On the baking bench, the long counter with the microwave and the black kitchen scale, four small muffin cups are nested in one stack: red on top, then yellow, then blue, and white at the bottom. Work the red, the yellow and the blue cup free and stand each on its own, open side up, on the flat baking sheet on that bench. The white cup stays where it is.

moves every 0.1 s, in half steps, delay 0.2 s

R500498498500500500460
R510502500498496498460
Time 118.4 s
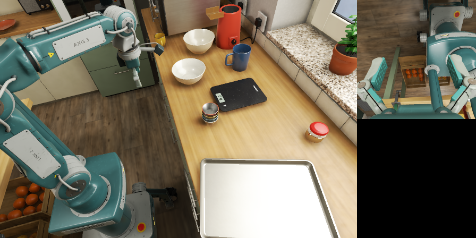C551 R457615390499600499519500402070

R526512501494488496460
R546522506490484496469
R564532509490482494500
R577538511492482494500
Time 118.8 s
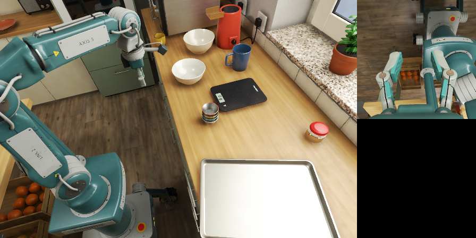C551 R461617391501600496524496403029

R581540512490482494500
R585542512490482494500
R585542512492482494500
R585542512492482492500
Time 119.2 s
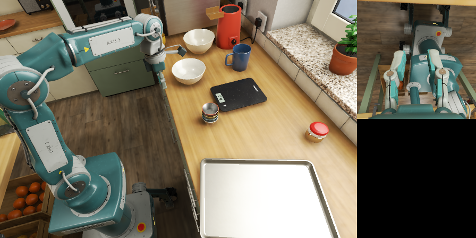C551 R478626395506599489537488408026

R585544512490482492500
R581546510490482492500
R576548507490482494500
R560548501492482494500
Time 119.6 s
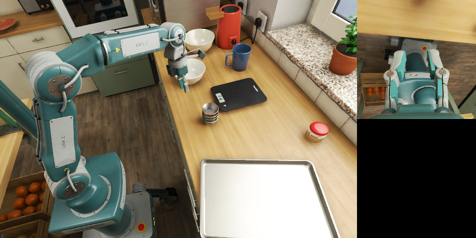C551 R497636398511598483549479415026

R544548496492482492500
R528540491492482492500
R516532489490482494500
R506516492494488494500
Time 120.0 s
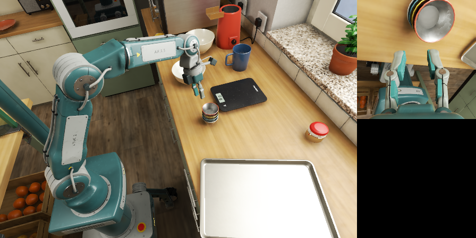C551 R508646399517596478558472423026

R500504496
hold
R498496498500500500500
hold
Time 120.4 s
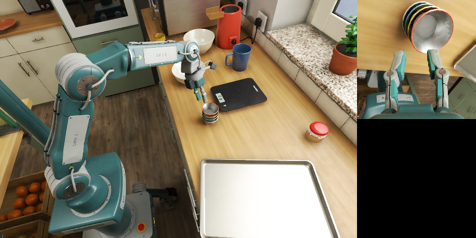C551 R511651398522594476563467430026

R504510498
R512530497
R514540495
R514536495
R508522498
R502506498
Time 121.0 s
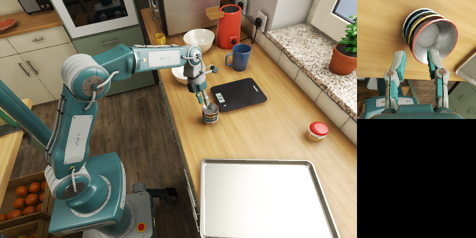C551 R513657397522594475563467430026

hold
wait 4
R498494496
hold
hold
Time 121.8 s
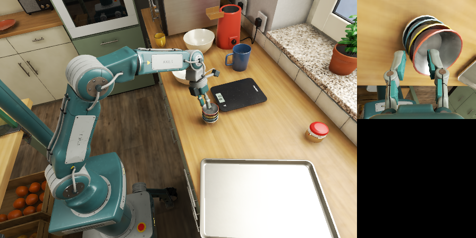C551 R514661397522594476563467430026

hold
R498496498500500500474
hold
hold
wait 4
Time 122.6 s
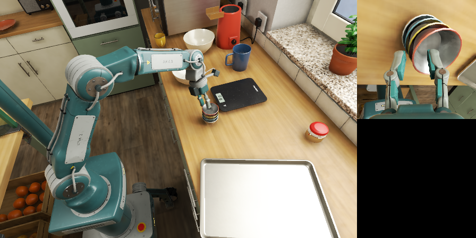C551 R514660397522594475563467430026

hold
hold
hold
R498492498
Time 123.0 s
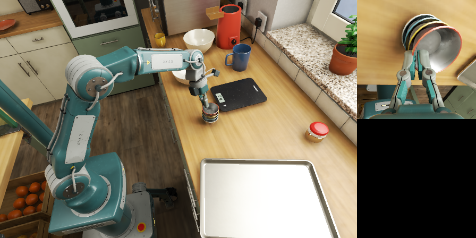C551 R514660397522594475563467430002

R498482496
R498470496
R498458498
R498456498
R498460498
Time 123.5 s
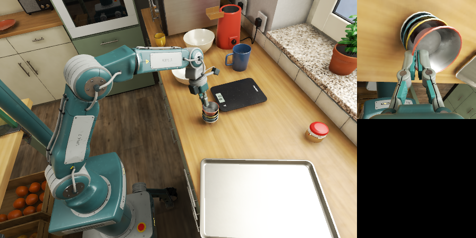C551 R514658397522594475563467430002

R500470498
R500484498
R498494496
hold
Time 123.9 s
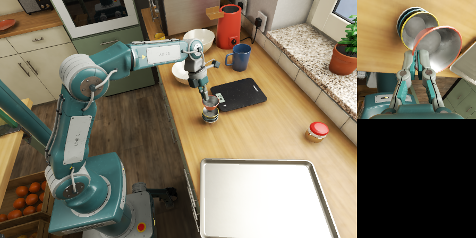C551 R514649397522594476563467430002

hold
R513494477
R528494453
R541494432
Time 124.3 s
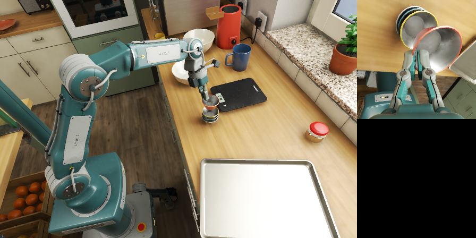C551 R514649397522594475563467430002

R546496420500500498500
R552500412
R556502407500500498500
R558506407
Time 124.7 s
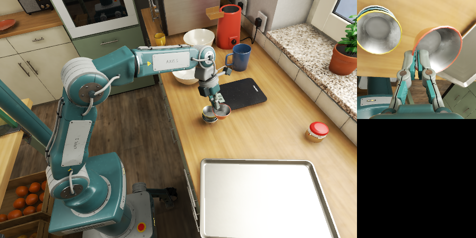C551 R523649384522594476563467430002

R556510407502500498500
R556512407
R556512409
R556512407
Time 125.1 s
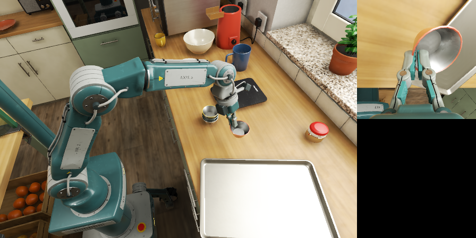C551 R538651361523595477563467429002

R556512407500500498500
R556512409
R556512409
R554516410500500498500
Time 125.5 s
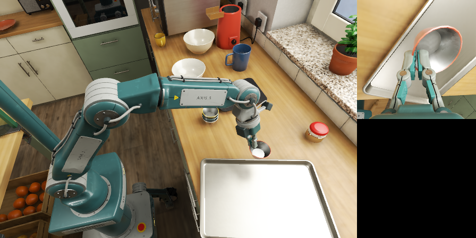C551 R551655341523595477563467429002

R552522412
R547530424500500498500
R537538440
R520544463
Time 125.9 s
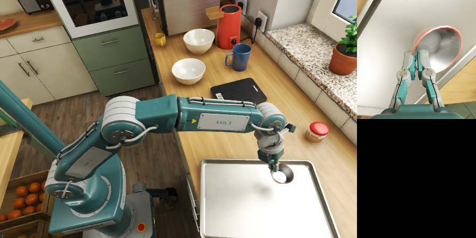C551 R562659324524594477563467429002

R507544484
R502532494500500498500
R500520498
R498508500
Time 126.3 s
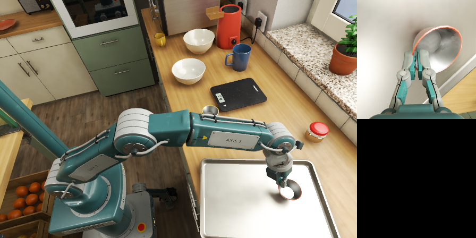C551 R568670315524594478563467429002

hold
hold
hold
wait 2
R498496500
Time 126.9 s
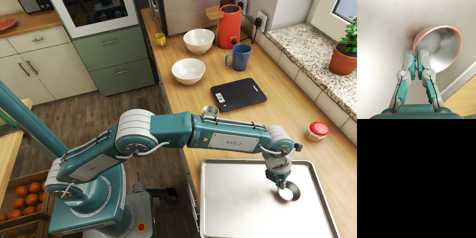C551 R568672316525594478562467429002

hold
hold
R498498500500500500520
hold
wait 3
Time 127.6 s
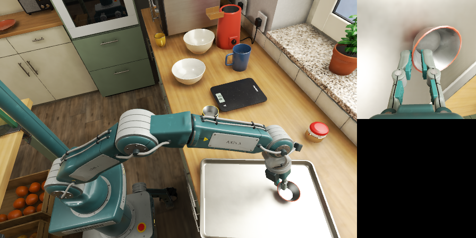C551 R568672316525594478562467429019

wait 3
R492474504
R485452513
R473434527
R462432544
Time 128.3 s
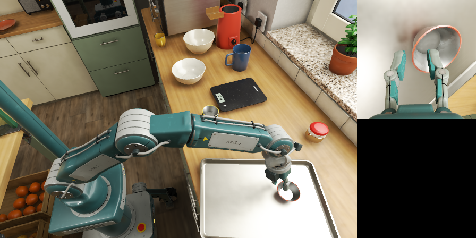C551 R568671316524594478562467429026

R449440564
R441458579
R440476587
R440486589
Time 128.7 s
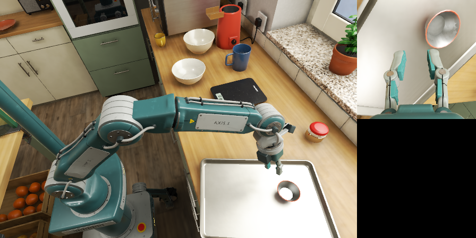C551 R560657326525594478562467429026

R440492589500500502500
R438492589
R438492589
R440492589500500502500
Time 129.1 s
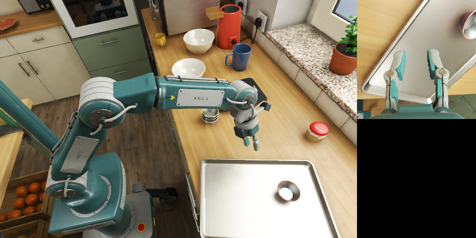C551 R548653343525594477562466429026

R440492589
R440492589
R438492589500500502500
R440494587
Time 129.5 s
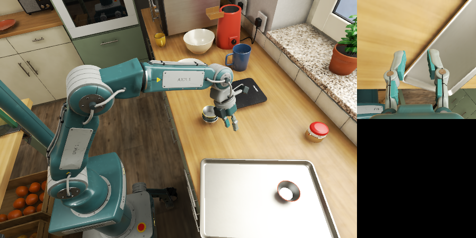C551 R533652365524594477563467430026

R440494587
R444496581500500502500
R449500572
R459506560
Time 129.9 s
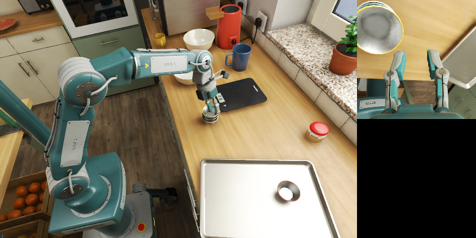C551 R520651385523594476563466430026

R476514535
R491520512500500502500
R498514500
hold
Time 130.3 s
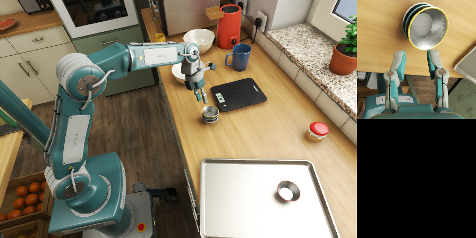C551 R511653398523594476563466430026

hold
hold
hold
hold
R498496496
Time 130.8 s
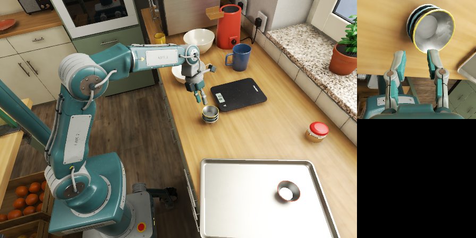C551 R511655398522594475563467430026

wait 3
R508518496
R516538493
R518542491
R514532493
R508516496
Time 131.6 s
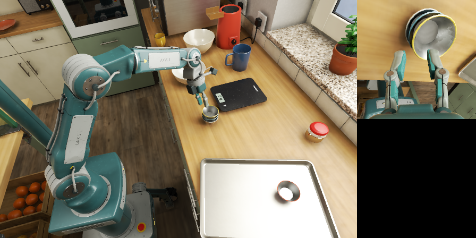C551 R513660398522594475563467430026

hold
hold
hold
R498496498500500500474
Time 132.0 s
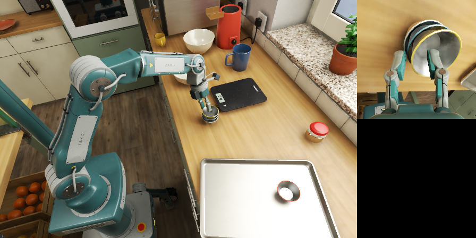C551 R515665397522594475563467430026

hold
hold
R498496498
hold
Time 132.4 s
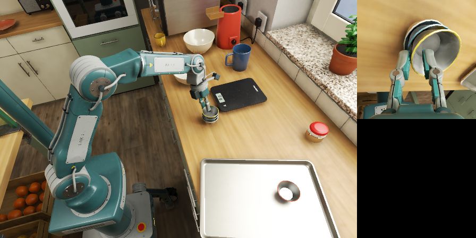C551 R515665397522594475563467430015

hold
R498494498
R498486498
R498476498
R498464498
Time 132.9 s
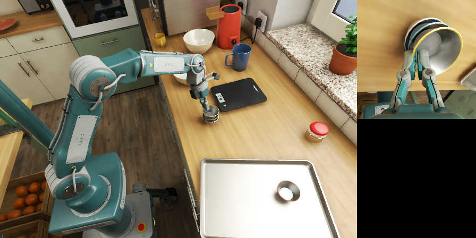C551 R515665397522594475563467430002

R498456498
R498456498
R500464496
R500478496
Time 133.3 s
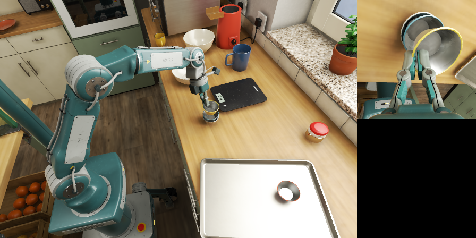C551 R515657397522594476563467430002

hold
hold
R498498498
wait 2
R507496476
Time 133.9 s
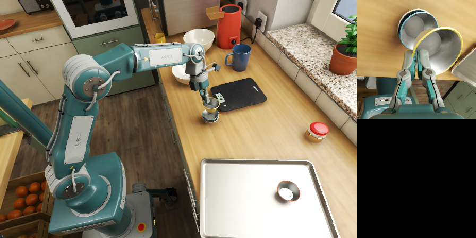C551 R515653397522594475563467430002

R516494449502500498500
R525492425
R530494413
R534498402500500498500
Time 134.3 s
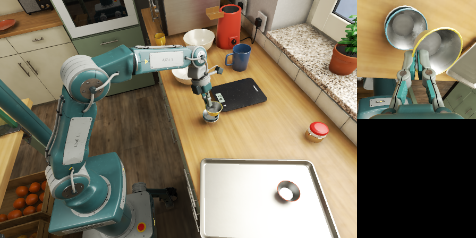C551 R517653390523594476563467430002

R536500398
R536502398502500498500
R536506398
R536508398
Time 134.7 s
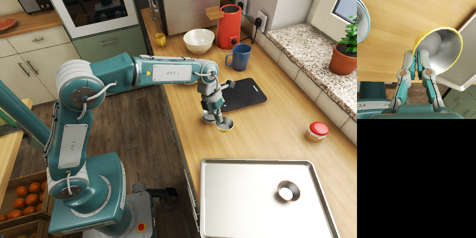C551 R526654369523594477563467430002

R536508400500500498500
R536508400502500498500
R536508398502500498500
R534512400
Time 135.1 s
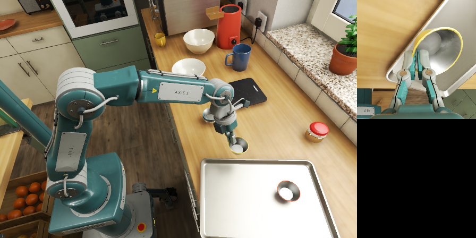C551 R535656347524595478563468429002

R532518404500500498500
R528528419
R521538435500500498500
R512540461
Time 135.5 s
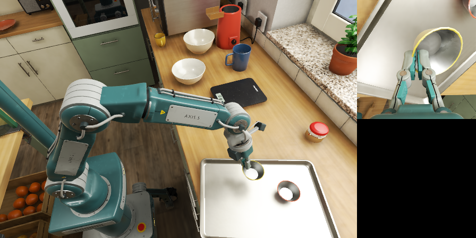C551 R542659328525595479563468429002

R505542482500500498500
R500532494
R498520498
R498506500
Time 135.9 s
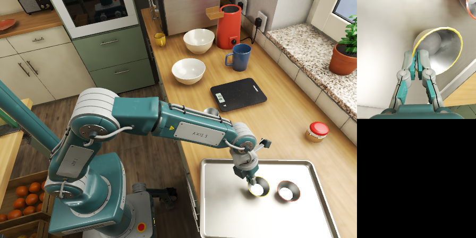C551 R545669318526594479562468429002

hold
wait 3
R498498500
R498498502
hold
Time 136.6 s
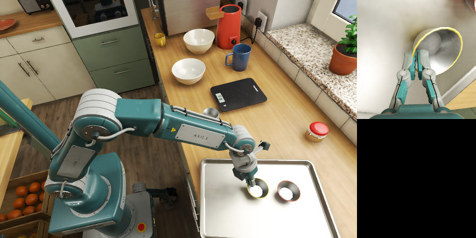C551 R545672318526594479562467429002

hold
hold
R498496498500500500520
hold
hold
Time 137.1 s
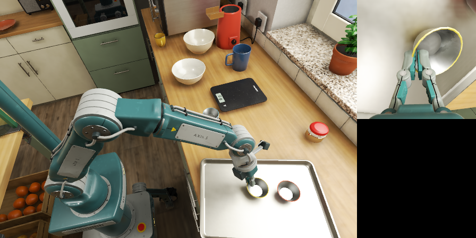C551 R545672319526594479562467429002

hold
hold
hold
hold
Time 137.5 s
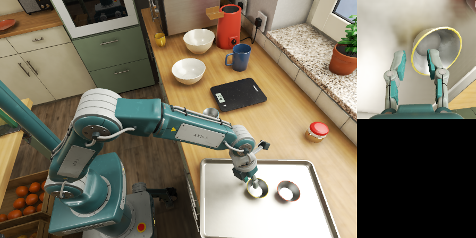C551 R545672319526594479562467429026

hold
R494478504
R487456513
R475442531
R466442554
R461452576
R460470588
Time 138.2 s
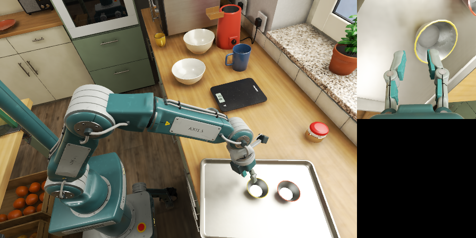C551 R543665322526594479562467429026

R460484592
R460490596500500502500
R460492596
R458494596498500502500
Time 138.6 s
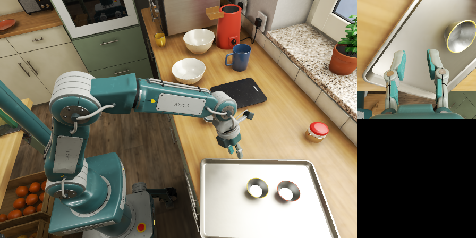C551 R535658338526594479562467429026

R460492596
R462492598500500502500
R460494596
R460494594500500502500
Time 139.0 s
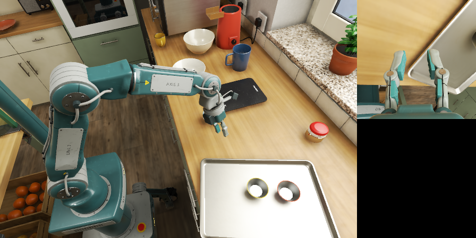C551 R525656363525594477563466430026

R462494592
R464496590500500502500
R467500578
R475506561498500502500
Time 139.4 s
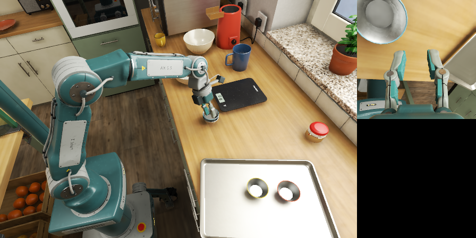C551 R517656381524594477563467430026

R488514537
R497522514
R500512502
R498502498
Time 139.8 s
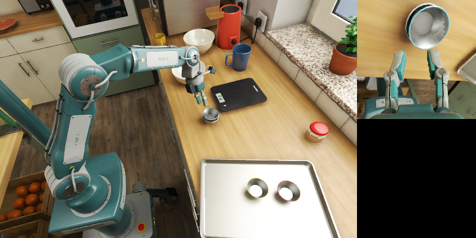C551 R511658398523594475563466430026

hold
hold
hold
hold
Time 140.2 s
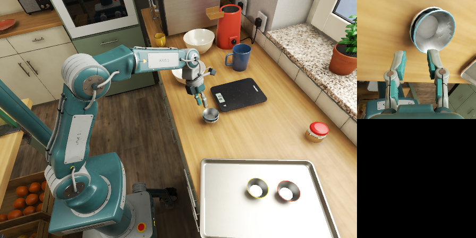C551 R511660399523594476563467430026

R500496496
hold
R498498496
hold
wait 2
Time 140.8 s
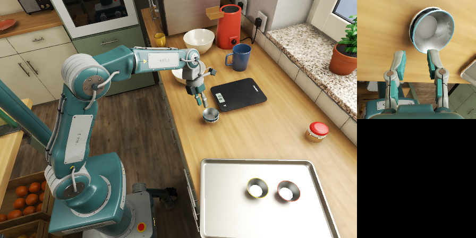C551 R511660398523594476563467430026

R506516496
R514534493
R516538491
R512528491500500500500
R506514496
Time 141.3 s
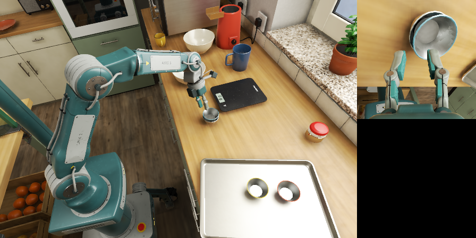C551 R513664398523594475563467430026

R500502498
hold
hold
R498496498500500500474
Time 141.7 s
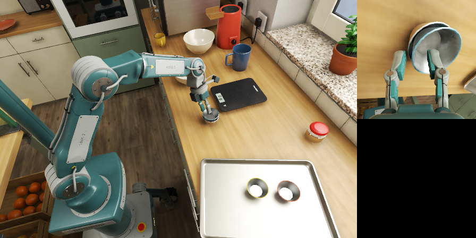C551 R515669397522594475563467430026

hold
hold
hold
hold
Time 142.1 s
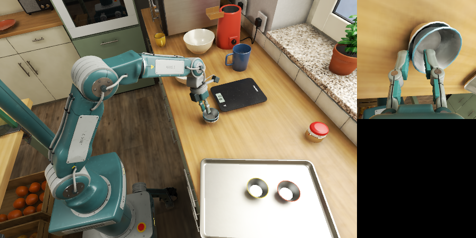C551 R515668397522594475563467430011

hold
R498494498
R498486498
R500476498
R500464496
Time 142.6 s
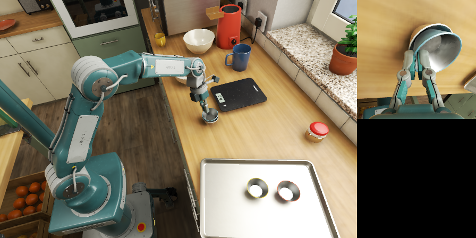C551 R515668397522594475563467430002

R498454496
R498456498
R498466498
R498478498
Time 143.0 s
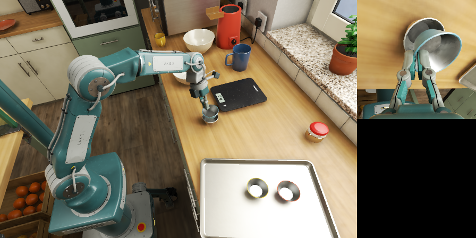C551 R515662397522594475563467430002

hold
hold
hold
R501496472500500502500
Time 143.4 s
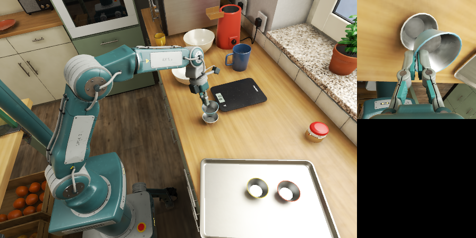C551 R515657397522594475563467430002

R504494444498500502500
R508492420498500502500
R510494405498500502500
R509496393498500502500
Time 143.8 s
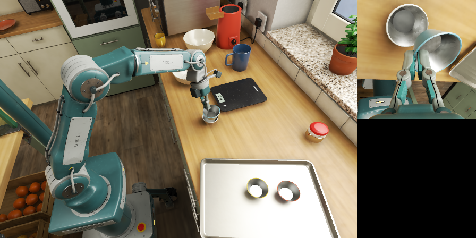C551 R515657389521594475564467431002

R509496391496500502500
R509498391496500504500
R511502389
R511502387498500502500
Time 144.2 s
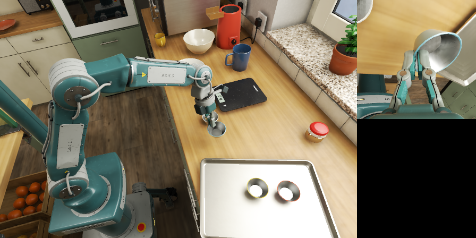C551 R518657366519594473565467431002

R509504389496500502500
R509506391496500502500
R509512393
R508522408498500502500
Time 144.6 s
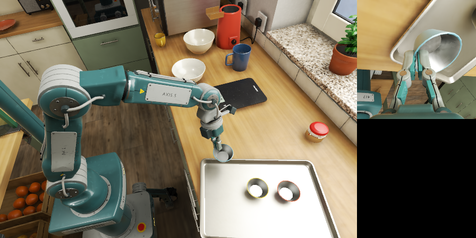C551 R521658342517594472565468432002

R507532424496500502500
R504542454
R501544480
R500534494500500500500
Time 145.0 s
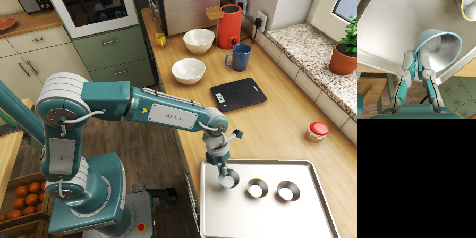C551 R523663325515594470566468432002

R498520498
hold
R498500498
hold
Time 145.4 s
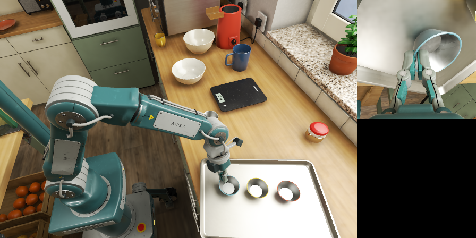C551 R524672322515594470566468432002

hold
R498500500500500500520
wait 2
R500496498
hold
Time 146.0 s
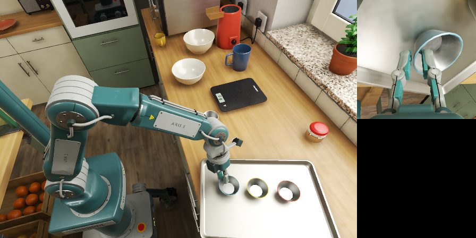C551 R524672323515594470566468432013

hold
hold
R494478504500500500540
R490458510500500500540
R485436515500500500540
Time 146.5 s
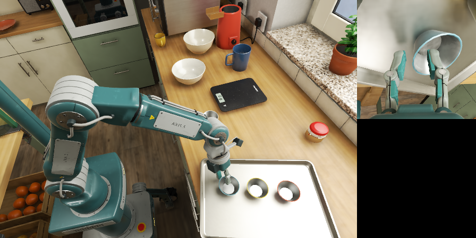C551 R524672322515594470566468432026

R479422513500500500535
R472414509
R468414503
R466422498
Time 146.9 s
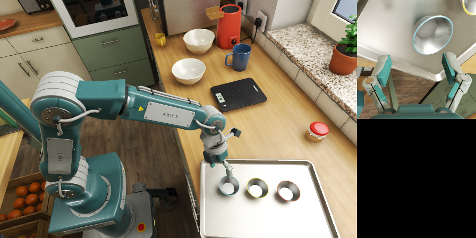C551 R521659325515594470566467432068

R468432495
R474448495
R482462495
R490478496
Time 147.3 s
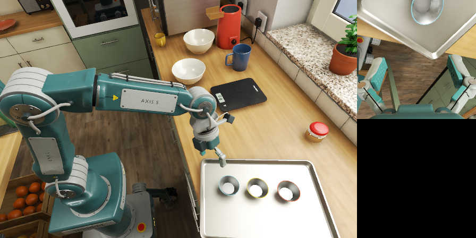C551 R514643326515594470566467432070

hold
R498496498
hold
hold
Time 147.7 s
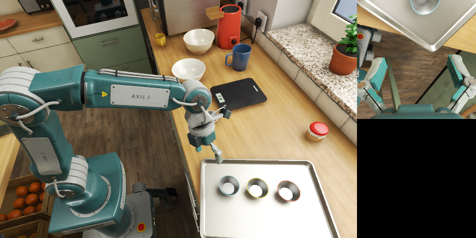C551 R512638325515594470566468432070

hold
hold
hold
hold
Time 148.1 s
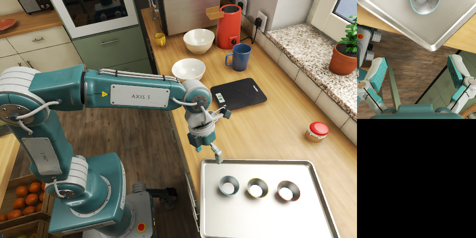C551 R512638325515594470566468432070

hold
hold
hold
hold
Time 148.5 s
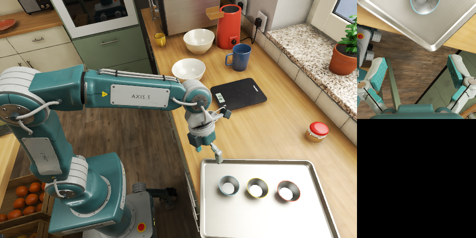C551 R512638325515594470566468432070

done
